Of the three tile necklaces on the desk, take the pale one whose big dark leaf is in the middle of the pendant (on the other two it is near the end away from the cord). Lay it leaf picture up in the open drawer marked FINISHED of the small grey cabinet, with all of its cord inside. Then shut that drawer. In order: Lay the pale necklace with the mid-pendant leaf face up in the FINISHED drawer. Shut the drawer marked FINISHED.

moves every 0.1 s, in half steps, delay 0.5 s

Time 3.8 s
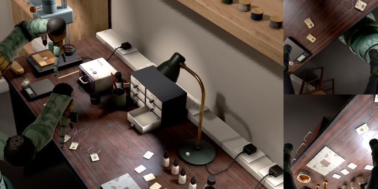C536 R445761548500600500520500598083t500451596i500549597e422725489 L430743623500600500480500402083t500550596i500451597e390728663

R498498499 L496498498
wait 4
L498498499
hold
hold
hold
R495500496 Lt500499500i500501500
R493500481 Lt500491499i500511497
R490498465 Lt500488496i500512496
R484498442 Lt500489494i500512493
R483498426 Lt500491492i500512490
R484498434 Lt500487491i500511491
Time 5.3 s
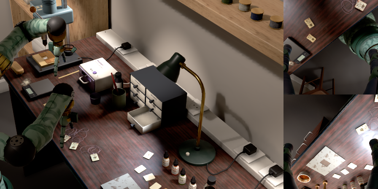C536 R445761548500600500520500598083t500451596i500549597e422725489 L430743623500600500480500402083t500550596i500451597e390728663

R487498455 Lt500489493i500509494
R493500477 Lt500498500i500503500
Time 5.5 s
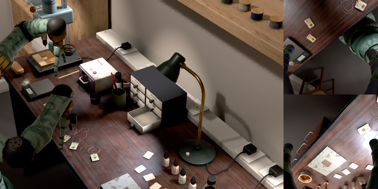C536 R445762545500600500520500598083t500451596i500549597e422725488 L430743624500600500480500402076t500544596i500457597e390728663

Lt500498499i500503499
Lt500498500
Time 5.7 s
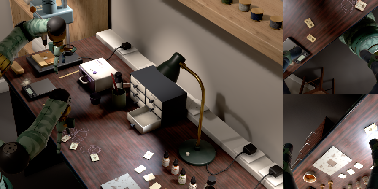C536 R443762538500600500520500598083t500450596i500549597e419725482 L430743623500600500480500402061t500537592i500465592e390728663

Lt500496498
Lt500498499
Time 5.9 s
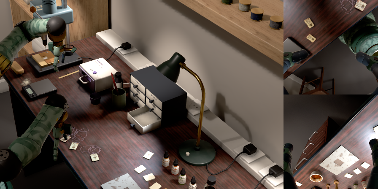C536 R442761532500600500520500598083t500450596i500549597e415726476 L430743623500600500480500402045t500529587i500473586e390728663

hold
R496498498 L495498496
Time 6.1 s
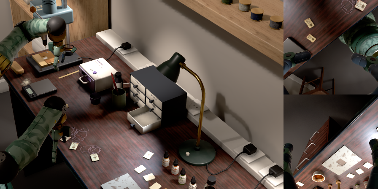C536 R441762530500600500520500598083t500450596i500549597e414726474 L430743623500600500480500402042t500528587i500475586e389728663

R496496498 L495496496
hold
R496498498
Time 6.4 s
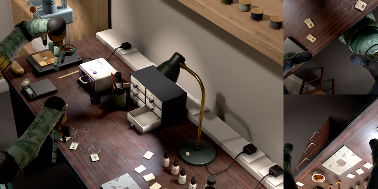C536 R441762530500600500520500598083t500450596i500549597e414726474 L430743623500600500480500402037t500524585i500477585e389728663

hold
hold
hold
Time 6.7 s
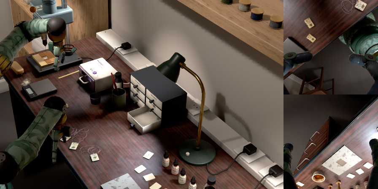C536 R441762530500600500520500598083t500450596i500549597e414726474 L430743623499600500480500402036t500524585i500477585e390728663

L497500501
L499504502497498501500
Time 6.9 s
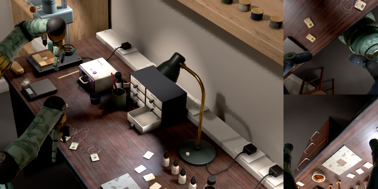C536 R441761530500600500520500598083t500450596i500549597e414726474 L430743623500600500480500402036t500524585i500477585e390728663

L500508504495496502500
L502512505492496503500
L504516506490496507500e498522499
L506522507488496508500e502526496
L507528508486494507500e495528498
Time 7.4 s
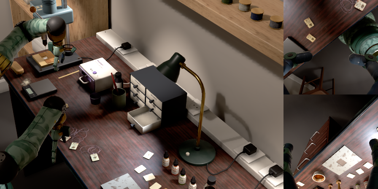C536 R441761530500600500520500598083t500450596i500549597e414726474 L430743623500600500480500402036t500524585i500477585e389728663

L508534506483494508500e495532496
L510540502481496509500e499538493
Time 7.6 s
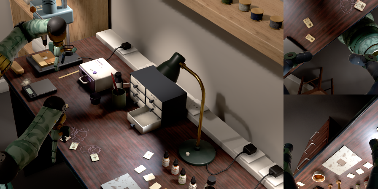C536 R441761530500600500520500598083t500450596i500549597e414726474 L430744624499600498481498402036t500524585i500477585e389729663

L512546497480498511500e505544489
L514552489478500510500e509548484
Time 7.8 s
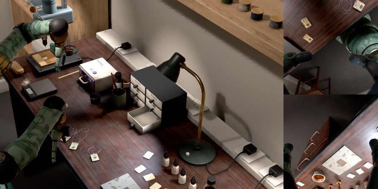C536 R441761530500600500520500598083t500450596i500549597e414726474 L431746625497600494483494402036t500524585i500477585e388731663

L516558479477502512500e513550482
L518560469477506512500e521550477
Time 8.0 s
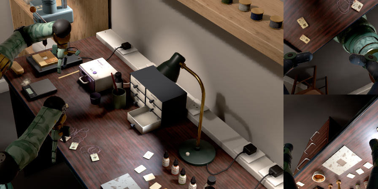C536 R441761530500600500520500598083t500450596i500549597e414726474 L432749625494599489485488402036t500524585i500477585e388734662

L522562457477510512500e528552471
L523564444477514512500e535552465
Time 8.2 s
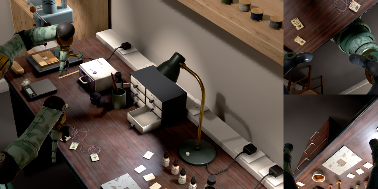C536 R441761530500600500520500598083t500450596i500549597e414726474 L433753626491598481487480403036t500524585i500477585e387739662

L524562432478520510500e544548461
L523558420481524509500
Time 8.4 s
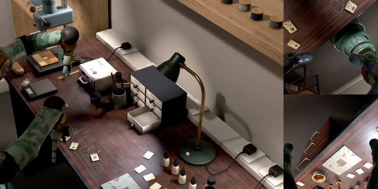C536 R441761530500600500520500598083t500450596i500549597e414726474 L435759625487596473488472405036t500524585i500477585e388744660

L521554411485528509500
L519550403489532506500e562530440
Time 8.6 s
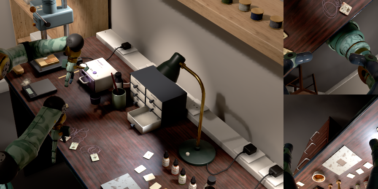C536 R441761530500600500520500598083t500450596i500549597e414726474 L437766622482592465488463408036t500524585i500477585e390750658

L517542400492536503500e567518440
L512536400497538501500e568508436
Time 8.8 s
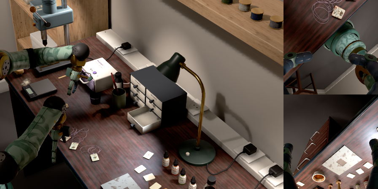C536 R441761530500600500520500598083t500450596i500549597e414726474 L440773616476588459485455412036t500524585i500477585e394755654

L510530404503540497500e570500433
L510524410509540495500e570490433
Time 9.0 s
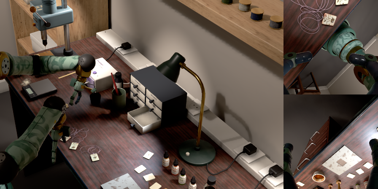C536 R441761530500600500520500598083t500450596i500549597e414726474 L442779608469584455479447418036t500524585i500477585e399760649

L508522418512540492500e565480433
L508518429517540488500e560472435
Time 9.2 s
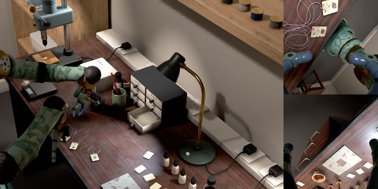C536 R441761530500600500520500598083t500450596i500549597e414726474 L445785597462581455471443423036t500524585i500477585e406764643

L510514443520540485500e555466437
L513510456523536484500e550462442
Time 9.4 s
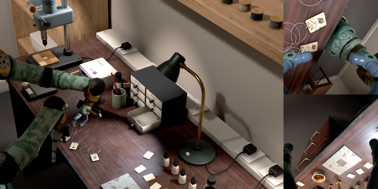C536 R441761530500600500520500598083t500450596i500549597e414726474 L447789587455580460461442429036t500524585i500477585e413765637

L518506469523534482500e544458445
L522504479524530480500e536456448
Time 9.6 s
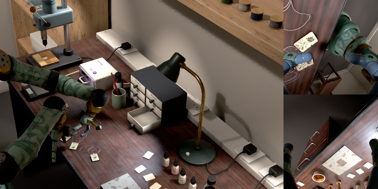C536 R441761530500600500520500598083t500450596i500549597e414726474 L448792577451582469449445434036t500524585i500477585e420764630

L525500487524526480500e530456452
L529496493524524480500e526456457
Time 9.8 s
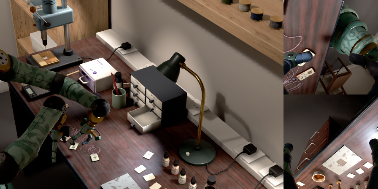C536 R441761530500600500520500598083t500450596i500549597e414726474 L449794569451585482438451439037t500524585i500477585e427761623

L529492500523520482500e522460462
L527488503521516483500e517464468
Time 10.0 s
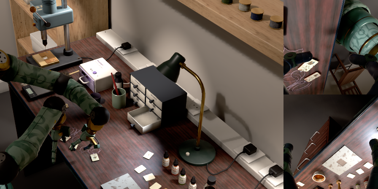C536 R441761530500600500520500598083t500450596i500549597e414726474 L451795565454589496427459445037t500524585i500477585e432757617

L526488505518514484500e512470473
L522488505515512487500e508474477
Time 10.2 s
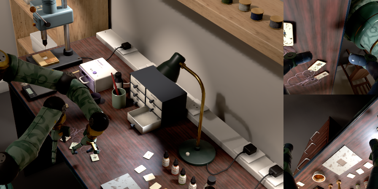C536 R441761530500600500520500598083t500450596i500549597e414726474 L454796563461592509418470451037t500524585i500477585e436752612

L517490506511508490500e506480483
L511492505507506494500e504488486
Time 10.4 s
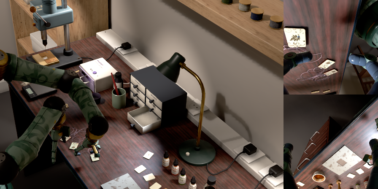C536 R441761530500600500520500598083t500450596i500549597e414726474 L458796562469593521412480456037t500524585i500477585e439748607

L504496502503502497500
L500498500501500498500
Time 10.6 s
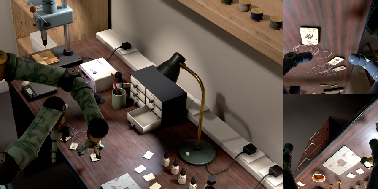C536 R441761530500600500520500598083t500450596i500549597e414726474 L461795563476592530409489460037t500524585i500477585e441743604

hold
L497498501
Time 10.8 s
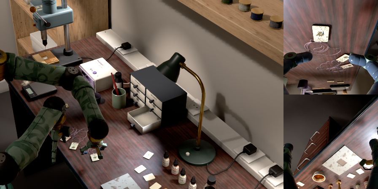C536 R441761530500600500520500598083t500450596i500549597e414726474 L464794563482591536407496464037t500524585i500477585e442741602

hold
L497500503
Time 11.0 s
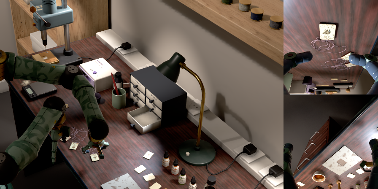C536 R441761530500600500520500598083t500450596i500549597e414726474 L465793564485591539406499466037t500524585i500477585e442739601

L498508505
L495518511
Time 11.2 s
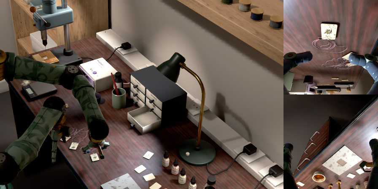C536 R441761530500600500520500598083t500450596i500549597e414726474 L466793564486591540406500466037t500524585i500477585e442739601

L494532517
L493540521
L492540523
L494536519
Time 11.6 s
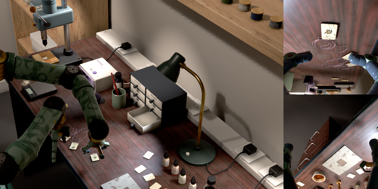C536 R441761530500600500520500598083t500450596i500549597e414726474 L466793564486591540406500466037t500524585i500477585e442739601

L494528513
L494522508t500492499i500509500
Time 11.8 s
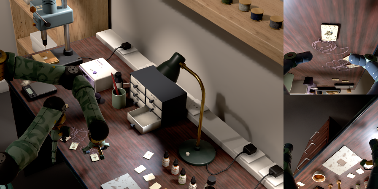C536 R441761530500600500520500598083t500450596i500549597e414726474 L465795565486591540406500466037t500524585i500477585e442740602

L496516505t500489499i500511500
L498512504t500490500i500508500
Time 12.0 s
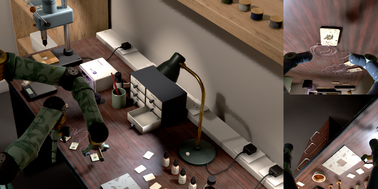C536 R441761530500600500520500598083t500450596i500549597e414726474 L465799567486591540406500466037t500524585i500477585e441742603

Li500505500
L497504501t500504499i500503499
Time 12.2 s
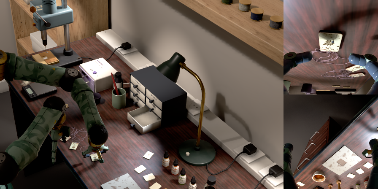C536 R441761530500600500520500598083t500450596i500549597e414726474 L464804569486591540406500466037t500524585i500477585e441744604

Lt500502498i500507497
hold
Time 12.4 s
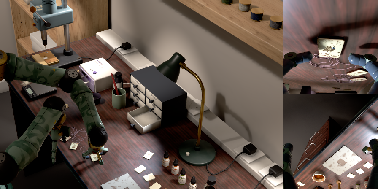C536 R441761530500600500520500598083t500450596i500549597e414726474 L464806570486591540406500466034t500523585i500478585e440745604

Li500504500
Lt500499500
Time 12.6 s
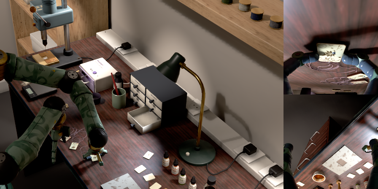C536 R441761530500600500520500598083t500450596i500549597e414726474 L464807570486591540406500466022t500517585i500483584e440746604

L496496500
L497488501
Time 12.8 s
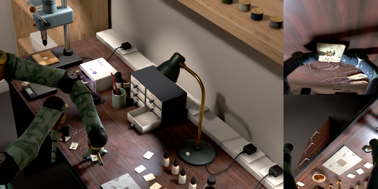C536 R441761530500600500520500598083t500450596i500549597e414726474 L464807570486591540406500466022t500517584i500483584e440746604

L498474499500502500500t500495499i500505499
L498460499500506500500t500494499i500506499
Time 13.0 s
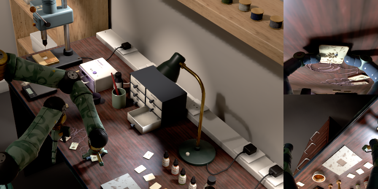C536 R441761530500600500520500598083t500450596i500549597e414726474 L464808570486591540406500466023t500519583i500485583e440746604

L497444501500510500500e507470508
L497424501500514500500t500497499i500505498e509456513
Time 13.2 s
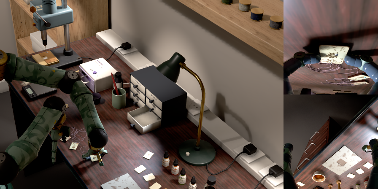C536 R441761530500600500520500598083t500450596i500549597e414726474 L464808570486591540406500466023t500519583i500485583e440746604

L497406501500516500500e509448513
L497394501500518500500i500506497e509432513
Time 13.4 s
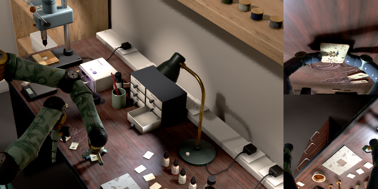C536 R441761530500600500520500598083t500450596i500549597e414726474 L464806570486591540406500467022t500519583i500486584e440746605

L497390501500520500500e507414508
L496388500500522500500e503400499
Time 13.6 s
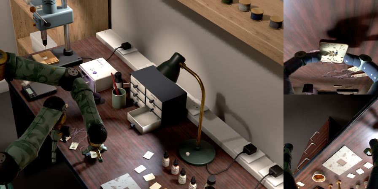C536 R441761530500600500520500598083t500450596i500549597e414726474 L464802570487591540405500469022t500518584i500485585e441744606

Re501498503 L496386498500522500500e495396498
L497388501500520500500e487400494
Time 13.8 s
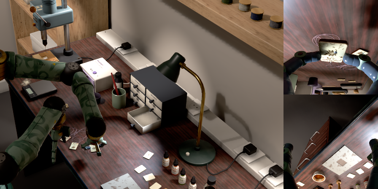C536 R441761530500600500520500598083t500450596i500549597e414726474 L464793570489591541403500475022t500518584i500485585e442739607

L497390501502520501500e479402493
L497388501502522501500e471404491
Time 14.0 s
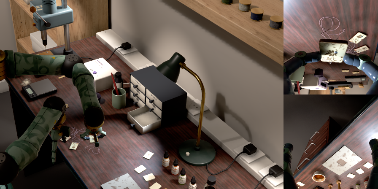C536 R441761530500600500520500598083t500450596i500549597e414726474 L464782570492591541402500482022t500518584i500486585e442732609

L502388505500522500500e467416496
L510392516500524500500e466432502
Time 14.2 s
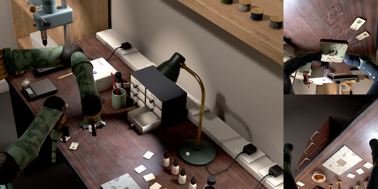C536 R441761530500600500520500598083t500450596i500549597e414726474 L464769570496591542401500490022t500518584i500486585e443721610

L521400527500526500500e471452511
L529420537500530500500e478472519
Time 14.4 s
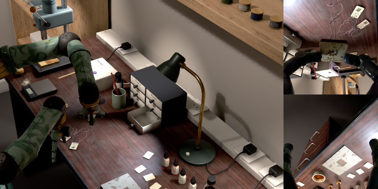C536 R441761530500600500520500598083t500450596i500549597e414726474 L464758571499591542400500497022t500518584i500486585e441710610

L539440546500534500500e481480522
L544458553500536500500e482486525
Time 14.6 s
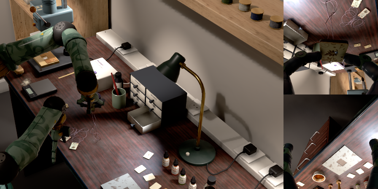C536 R441761530500600500520500598083t500450596i500549597e414726474 L464746571502591542400500506022t500518584i500486585e438700609

L548472559501536498500
L556484567501536498500
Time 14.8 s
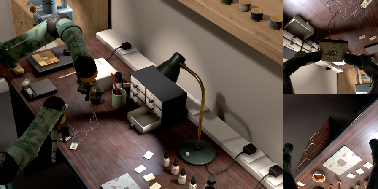C536 R441761530500600500520500598083t500450596i500549597e414726474 L466734573506591542401500515022t500518584i500486585e434692610

L562492572500538500500
L565496575502538501500
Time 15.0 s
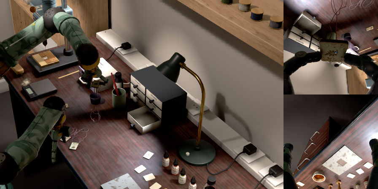C536 R441761530500600500520500598083t500450596i500549597e414726474 L470727577511591540404500526022t500518584i500486585e431688612

L563498574502536501500
L557498569500534500500
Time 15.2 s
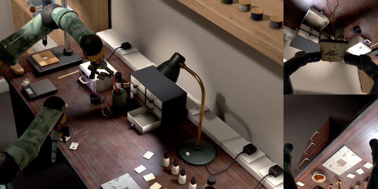C536 R441761530500600500520500598083t500450596i500549597e414726474 L475723583516591538408500539022t500518584i500486585e429686615

L551500562501530498500
L546498554501526498500
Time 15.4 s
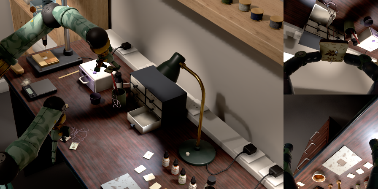C536 R441761530500600500520500598083t500450596i500549597e414726474 L482721590522591536414500551022t500518584i500486585e428688619

L539498544500522500500
L528498535500518500500
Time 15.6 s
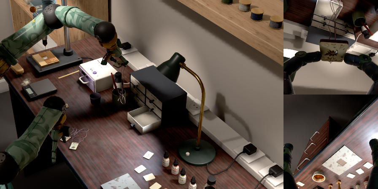C536 R441761530500600500520500598083t500450596i500549597e414726474 L489721599526591533422500563022t500518584i500486585e428690623

L519498526500514500500
L511498518500508500500
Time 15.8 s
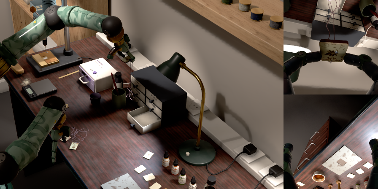C536 R441761530500600500520500598083t500450596i500549597e414726474 L495721606530591529430500571022t500518584i500486585e429693626

L507500510501506498500
hold
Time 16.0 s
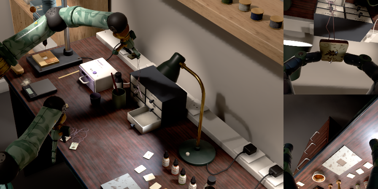C536 R441761530500600500520500598083t500450596i500549597e414726474 L500721612533591527437500577022t500518584i500486585e429695626

hold
hold
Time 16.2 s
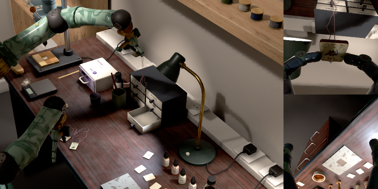C536 R441761530500600500520500598083t500450596i500549597e414726474 L503721615534591524442500581022t500518584i500486585e430696626

hold
hold
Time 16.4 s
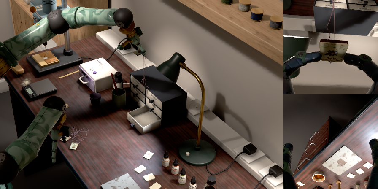C536 R441761530500600500520500598083t500450596i500549597e414726474 L505721617535591523444500583022t500518584i500486585e431697626

hold
hold
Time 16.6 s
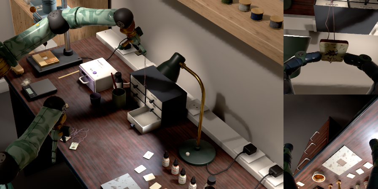C536 R441761530500600500520500598083t500450596i500549597e414726474 L505722617536590523445500583022t500518584i500486585e431697626

hold
hold
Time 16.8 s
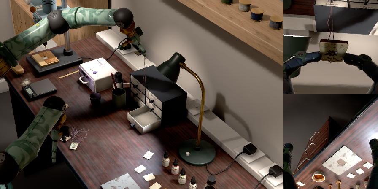C536 R441761530500600500520500598083t500450596i500549597e414726474 L505722617536590523445500583022t500518584i500486585e431697626

hold
hold
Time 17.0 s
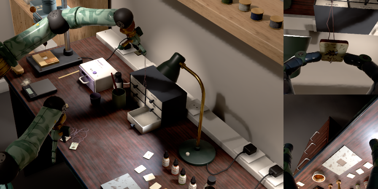C536 R441761530500600500520500598083t500450596i500549597e414726474 L505722617536590523445500583022t500518584i500486585e431697626

hold
hold
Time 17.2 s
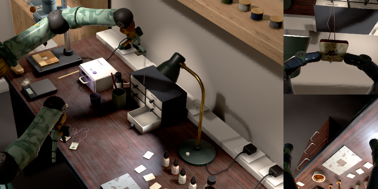C536 R441761530500600500520500598083t500450596i500549597e414726474 L505722617536590523445500583022t500518584i500486585e431697626

hold
hold
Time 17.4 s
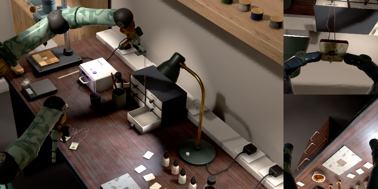C536 R441761530500600500520500598083t500450596i500549597e414726474 L505721617536590523445500583022t500518584i500486585e431697626

hold
hold
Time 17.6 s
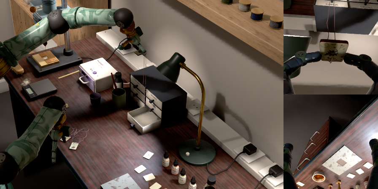C536 R441761530500600500520500598083t500450596i500549597e414726474 L505722617536590523445500583022t500518584i500486585e431697626

hold
hold
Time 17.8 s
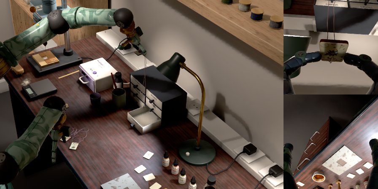C536 R441761530500600500520500598083t500450596i500549597e414726474 L505722617536590523445500583022t500518584i500486585e431697626

hold
hold
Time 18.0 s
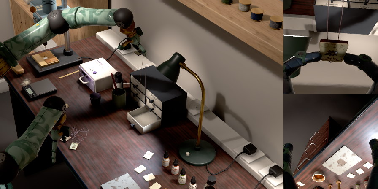C536 R441761530500600500520500598083t500450596i500549597e414726474 L505722617536590523445500583022t500518584i500486585e431697626

hold
hold
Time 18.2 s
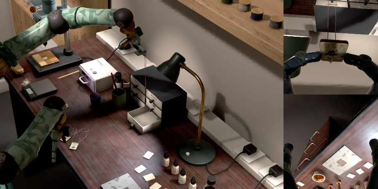C536 R441761530500600500520500598083t500450596i500549597e414726474 L505722617536590523445500583022t500518584i500486585e431697626

hold
hold
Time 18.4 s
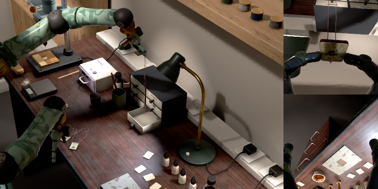C536 R441761530500600500520500598083t500450596i500549597e414726474 L505722617536590523445500583022t500518584i500486585e431697626

hold
hold
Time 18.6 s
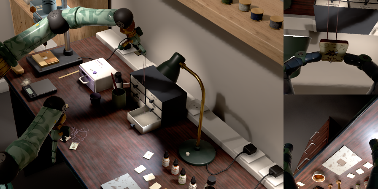C536 R441761530500600500520500598083t500450596i500549597e414726474 L505722617536590523445500583022t500518584i500486585e431697626

hold
hold
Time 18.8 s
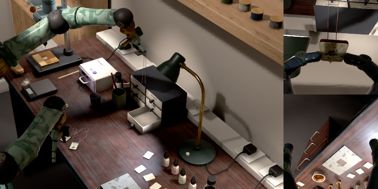C536 R441761530500600500520500598083t500450596i500549597e414726474 L505722617536590523445500583022t500518584i500486585e431697626

hold
hold
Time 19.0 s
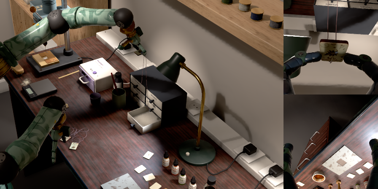C536 R441761530500600500520500598083t500450596i500549597e414726474 L505722617536590523445500583022t500518584i500486585e431697626

hold
hold
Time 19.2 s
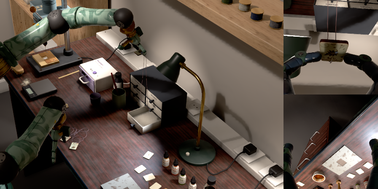C536 R441761530500600500520500598083t500450596i500549597e414726474 L505722617536590523445500583022t500518584i500486585e431697626

hold
hold
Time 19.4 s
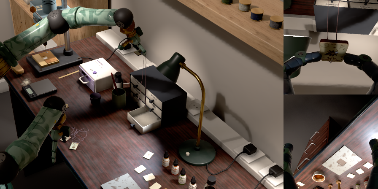C536 R441761530500600500520500598083t500450596i500549597e414726474 L505722617536590523445500583022t500518584i500486585e431697626

Lt500497500i500506497
hold
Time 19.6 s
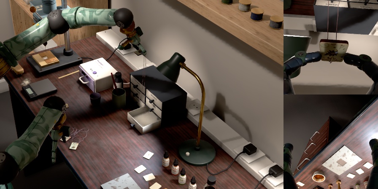C536 R441761530500600500520500598083t500450596i500549597e414726474 L505722617536590523445500583022t500518584i500486585e431697626

hold
hold
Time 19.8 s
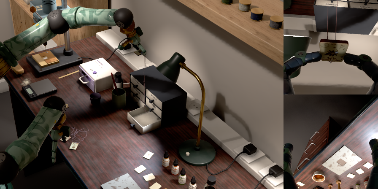C536 R441761530500600500520500598083t500450596i500549597e414726474 L505722617536590523445500583022t500518584i500486585e431697626

hold
hold
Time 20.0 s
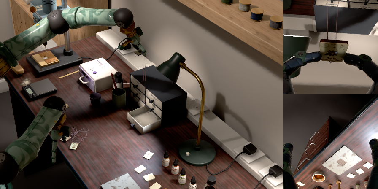C536 R441761530500600500520500598083t500450596i500549597e414726474 L505722617536590523445500583022t500518584i500486585e431697626

L496506498
L496518498
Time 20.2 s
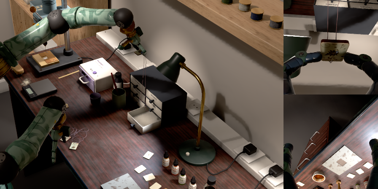C536 R441761530500600500520500598083t500450596i500549597e414726474 L505722617536590523445500583022t500519585i500486585e431697626

L496534498
L497550501
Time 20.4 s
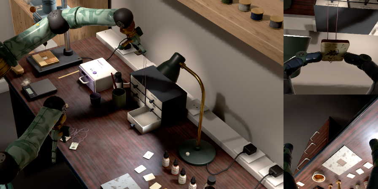C536 R441761530500600500520500598083t500450596i500549597e414726474 L505722617536590523445500583022t500519585i500487585e431697626

L497564501e505520509
L496570498
L495572498
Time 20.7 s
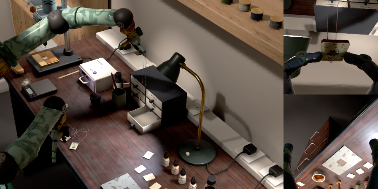C536 R441761530500600500520500598083t500450596i500549597e414726474 L505722617536590523445500583022t500519585i500487585e431697626

L496572500
L496572500
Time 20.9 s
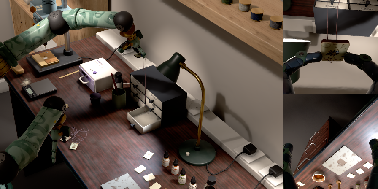C536 R441761530500600500520500598083t500450596i500549597e414726474 L505726617536590523445500583022t500519585i500487585e431699628

L496572498
L496572498
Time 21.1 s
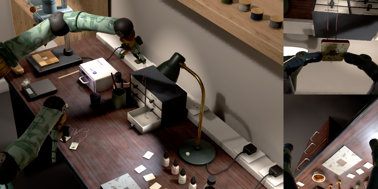C536 R441761530500600500520500598083t500450596i500549597e414726474 L505733617535590524445500583022t500519585i500487585e431701629

L498572499e512526492
L498572499
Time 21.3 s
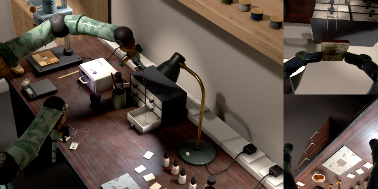C536 R441761530500600500520500598083t500450596i500549597e414726474 L505741617536590523445500583022t500519585i500487585e431704631

L496572498
L496574498
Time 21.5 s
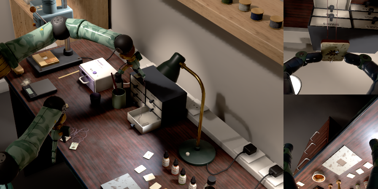C536 R441761530500600500520500598083t500450596i500549597e414726474 L505749617535590523445500583022t500519585i500487585e431707632

L498572499
L500568500t500496497i500504498
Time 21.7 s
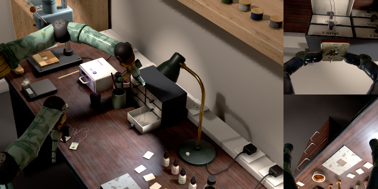C536 R441761530500600500520500598083t500450596i500549597e414726474 L505757617535590524445500583022t500519585i500487585e432710633

L501562503
L503556503
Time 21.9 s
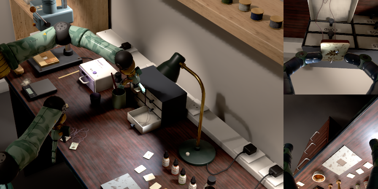C536 R441761530500600500520500598083t500450596i500549597e414726474 L505765617535590524445500583022t500519585i500487585e433713632

L506554505500500500500e515532472
L506552505
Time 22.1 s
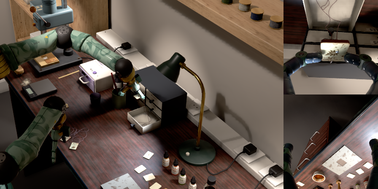C536 R441761530500600500520500598083t500450596i500549597e414726474 L505773617535591524445500583022t500519585i500487585e434716632

L505550504
L501546503
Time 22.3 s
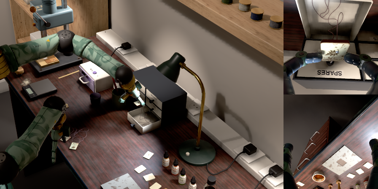C536 R441761530500600500520500598083t500450596i500549597e414726474 L505781618535591524445500583022t500519585i500487585e435720631

L499540502
L498532499
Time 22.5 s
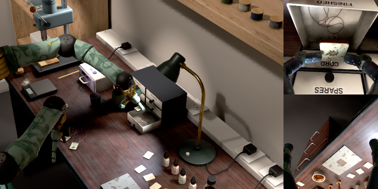C536 R441761530500600500520500598083t500450596i500549597e414726474 L506787618535591523445500583022t500519584i500486585e436724629

L496524498
L496516498
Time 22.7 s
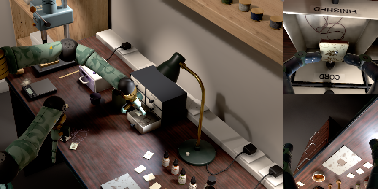C536 R441761530500600500520500598083t500450596i500549597e414726474 L507793619535591524445500583022t500519584i500486585e437727626

L496510498
L496506498
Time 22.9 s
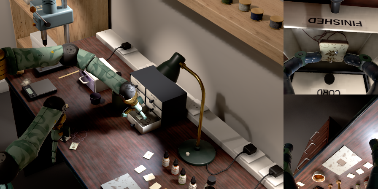C536 R441761530500600500520500598083t500450596i500549597e414726474 L508799619535591524445500583022t500519584i500486585e438731624

hold
hold
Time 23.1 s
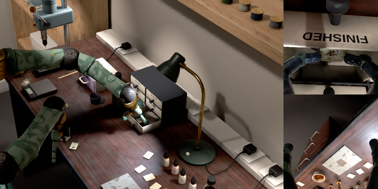C536 R441761530500600500520500598083t500450596i500549597e414726474 L508803619535591524445500583022t500519584i500486585e438734623

Lt500496499i500506498
Lt500495498i500507497
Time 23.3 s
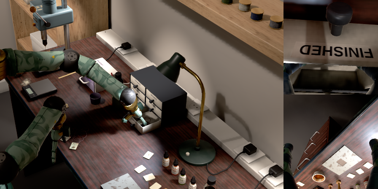C536 R441761530500600500520500598083t500450596i500549597e414726474 L508805619535591524445500583022t500519584i500486585e438735622

Li500506498
Lt500498499i500503499
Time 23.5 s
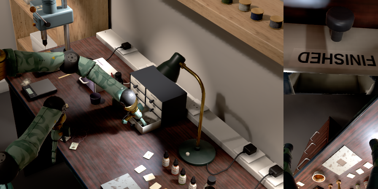C536 R441761530500600500520500598083t500450596i500549597e414726474 L508806619535591523445500583022t500519584i500486585e438736621

Lt500501500i500499500
Lt500503500i500497500
Lt500505500i500495500
Lt500506501i500492500
L496496500500500500500t500502500
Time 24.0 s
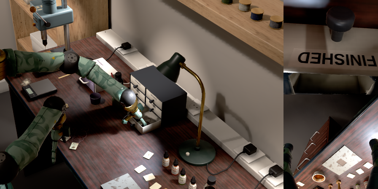C536 R441761530500600500520500598083t500450596i500549597e414726474 L508806619535591523445500583022t500519584i500486584e438736621

Li500496500
Lt500498500
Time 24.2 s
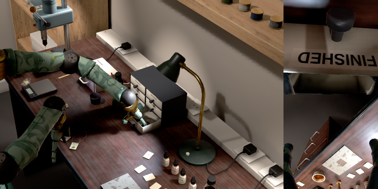C536 R441761530500600500520500598083t500450596i500549597e414726474 L508806619535591523445500583023t500519584i500486584e438736621

hold
L496496498
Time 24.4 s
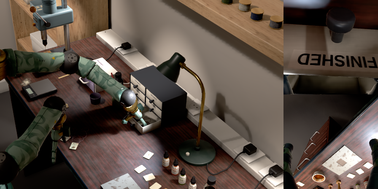C536 R441761530500600500520500598083t500450596i500549597e414726474 L508806619535591523445500583029t500522584i500483584e438736621

L495488498
L495474498
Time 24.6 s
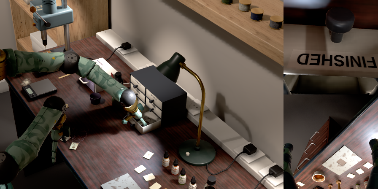C536 R441761530500600500520500598083t500450596i500549597e414726474 L508806619535591523445500583035t500524584i500479584e438736621

L491454496
L487438494t500504500i500496500
L479444488504500495500t500510504i500485508
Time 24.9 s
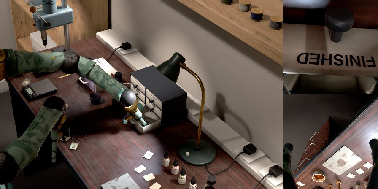C536 R441761530500600500520500598083t500450596i500549597e414726474 L508806619535591523445500583034t500523584i500478584e438736621

L471460482508500488500t500515509i500482511
L464476477513500482500t500514510e486486527
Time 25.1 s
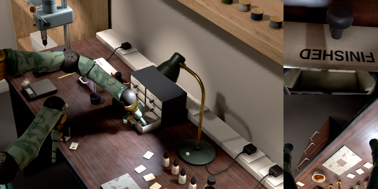C536 R441761530500600500520500598083t500450596i500549597e414726474 L508804619535591523445500583034t500523584i500478584e438735622

L461490476514500478500e487502523
L464500477514500478500
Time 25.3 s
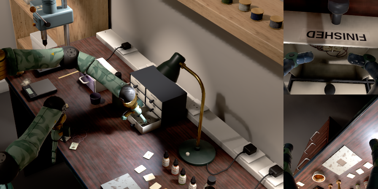C536 R441761530500600500520500598083t500450596i500549597e414726474 L507799619535591523445500583034t500523584i500478584e438732624

L468506479514500478500i500500501
L474518484512500479500
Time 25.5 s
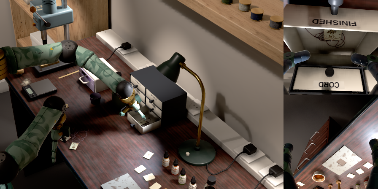C536 R441761530500600500520500598083t500450596i500549597e414726474 L505794617537589525445500583048t500529587i500470589e436728627

L483530488511500481500
L492532494508500486500
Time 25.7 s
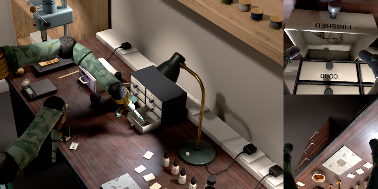C536 R441761530500600500520500598083t500450596i500549597e414726474 L501792615544585530445499583068t500538594i500460595e435726631

L495528498507500490500
L496516500
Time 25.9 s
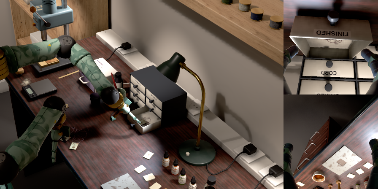C536 R441761530500600500520500598083t500450596i500549597e414726474 L498792613550579534445500583070t500540595i500459595e434726633

hold
L498500499
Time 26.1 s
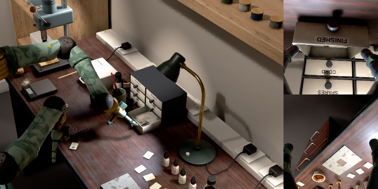C536 R441761530500600500520500598083t500450596i500549597e414726474 L496795611556574537445500583070t500540595i500459596e433727633

hold
L498498499
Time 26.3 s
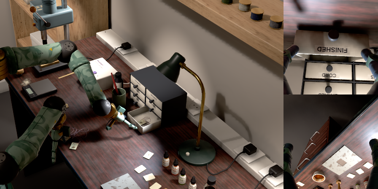C536 R441761530500600500520500598083t500450596i500549597e414726474 L496798611560570540445500583070t500540595i500459596e434730631

L503498503
L510498507501500498500
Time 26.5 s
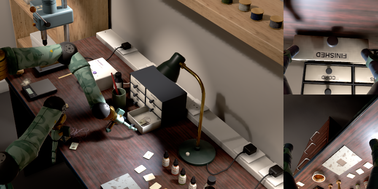C536 R441761530500600500520500598083t500450596i500549597e414726474 L495800611561569540445500583070t500540595i500459596e435732630

L515498511
L519498515500502500500
L526496520
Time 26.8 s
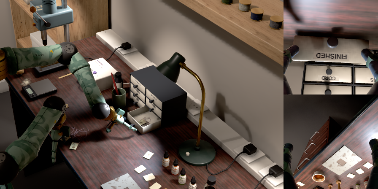C536 R441761530500600500520500598083t500450596i500549597e414726474 L496800611561569540445500583070t500540595i500459596e435732630

L535496525
L542498528
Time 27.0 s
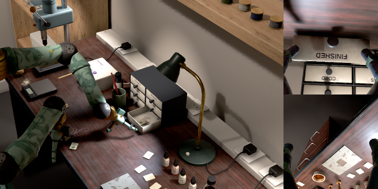C536 R441761530500600500520500598083t500450596i500549597e414726474 L496800612561569540445500583070t500540595i500459596e435732630

L546498529
L545498531
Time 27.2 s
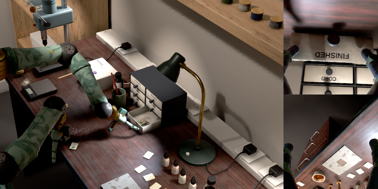C536 R441761530500600500520500598083t500450596i500549597e414726474 L498800613561568540445500583070t500540595i500459596e435732630

L541498530
L530496520
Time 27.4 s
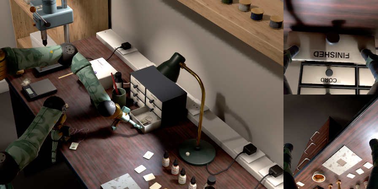C536 R441761530500600500520500598083t500450596i500549597e414726474 L502800615561568540445500584070t500540595i500459596e435732630

L518496513
L509496509
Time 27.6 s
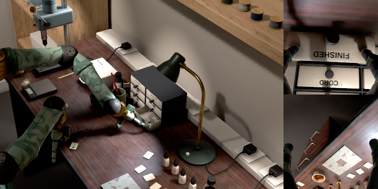C536 R441761530500600500520500598083t500450596i500549597e414726474 L507800619561568540445500584070t500540595i500459596e435733628

L506498505
L503498503
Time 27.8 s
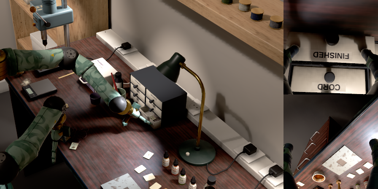C536 R441761530500600500520500598083t500450596i500549597e414726474 L512800622561568540445500584070t500540595i500459596e436735626

L501498503
L499498502
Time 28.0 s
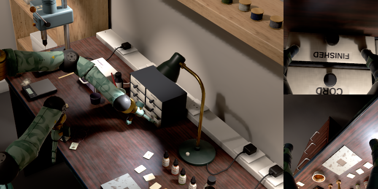C536 R441761530500600500520500598083t500450596i500549597e414726474 L515800624561568540445500584070t500540595i500459596e437736624

L499496502
L499496502
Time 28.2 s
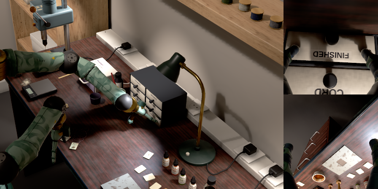C536 R441761530500600500520500598083t500450596i500549597e414726474 L516800625561568540445500584070t500540595i500459596e438737623

hold
L493496497
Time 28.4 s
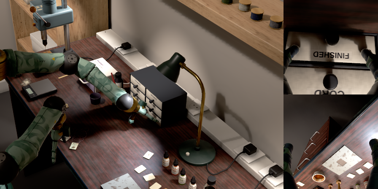C536 R441761530500600500520500598083t500450596i500549597e414726474 L517800625561568540445500584070t500540595i500459596e438737622

L483494490t500502501i500497501
L465488480t500509501i500491501e496476518
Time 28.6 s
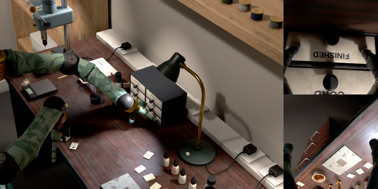C536 R441761530500600500520500598083t500450596i500549597e414726474 L517800626561568540445500584070t500541595i500459596e438738622

L450480471e491472531
L441464465i500495500e484476541
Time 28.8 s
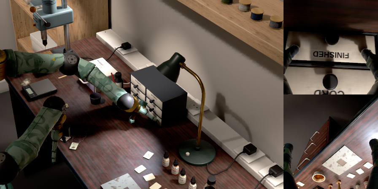C536 R441761530500600500520500598083t500450596i500549597e414726474 L517800626561568540445500584070t500541595i500459596e438738621

L438446461
L445438466
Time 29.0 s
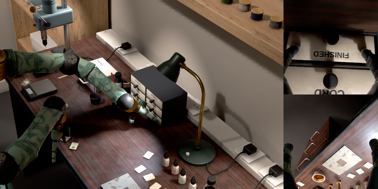C536 R441761530500600500520500598083t500450596i500549597e414726474 L517800625561568540445500584070t500540595i500459596e438737622

L455442473
L470456480
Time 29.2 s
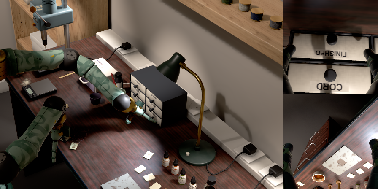C536 R441761530500600500520500598083t500450596i500549597e414726474 L513798623561568540445500584082t500546596i500453597e437735624

L480470486
L488484492
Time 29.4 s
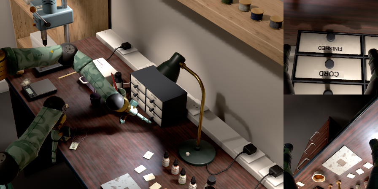C536 R441761530500600500520500598083t500450596i500549597e414726474 L507794619561568540445500584083t500549596i500450597e435732629

hold
hold
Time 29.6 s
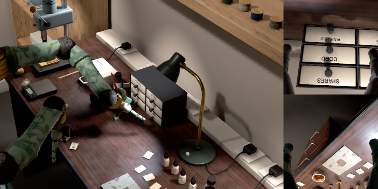C536 R441761530500600500520500598083t500450596i500549597e414726474 L501788615561568540445500584083t500550596i500451597e433728634

hold
hold
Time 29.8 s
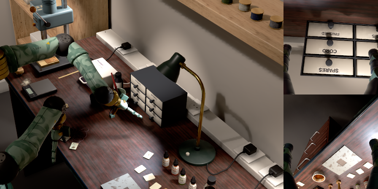C536 R441761530500600500520500598083t500450596i500549597e414726474 L499784614561568540445500584083t500549596i500451597e432726636

hold
hold
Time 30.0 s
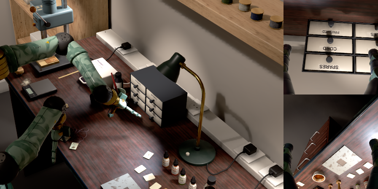C536 R441761530500600500520500598083t500450596i500549597e414726474 L498783613561568540445500584083t500549596i500451597e431725636

hold
hold
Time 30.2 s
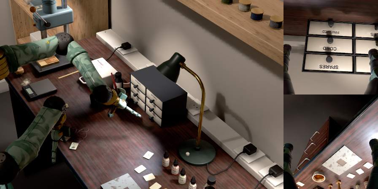C536 R441761530500600500520500598083t500450596i500549597e414726474 L498783613561568540445500584083t500549596i500451597e431725636

hold
hold
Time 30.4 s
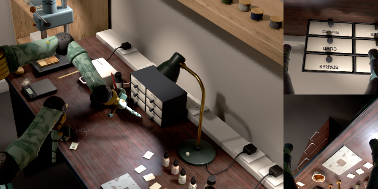C536 R441761530500600500520500598083t500450596i500549597e414726474 L498783613561568540445500584083t500549596i500451597e431725636

hold
hold
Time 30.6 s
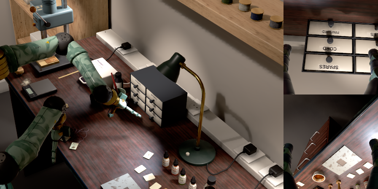C536 R441761530500600500520500598083t500450596i500549597e414726474 L498783613561568540445500584083t500549596i500451597e431725636

hold
hold
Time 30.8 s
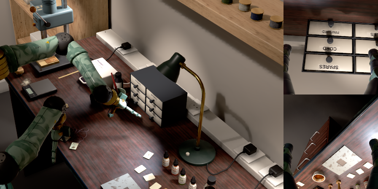C536 R441761530500600500520500598083t500450596i500549597e414726474 L498783613561568540445500584083t500549596i500451597e431725636

done
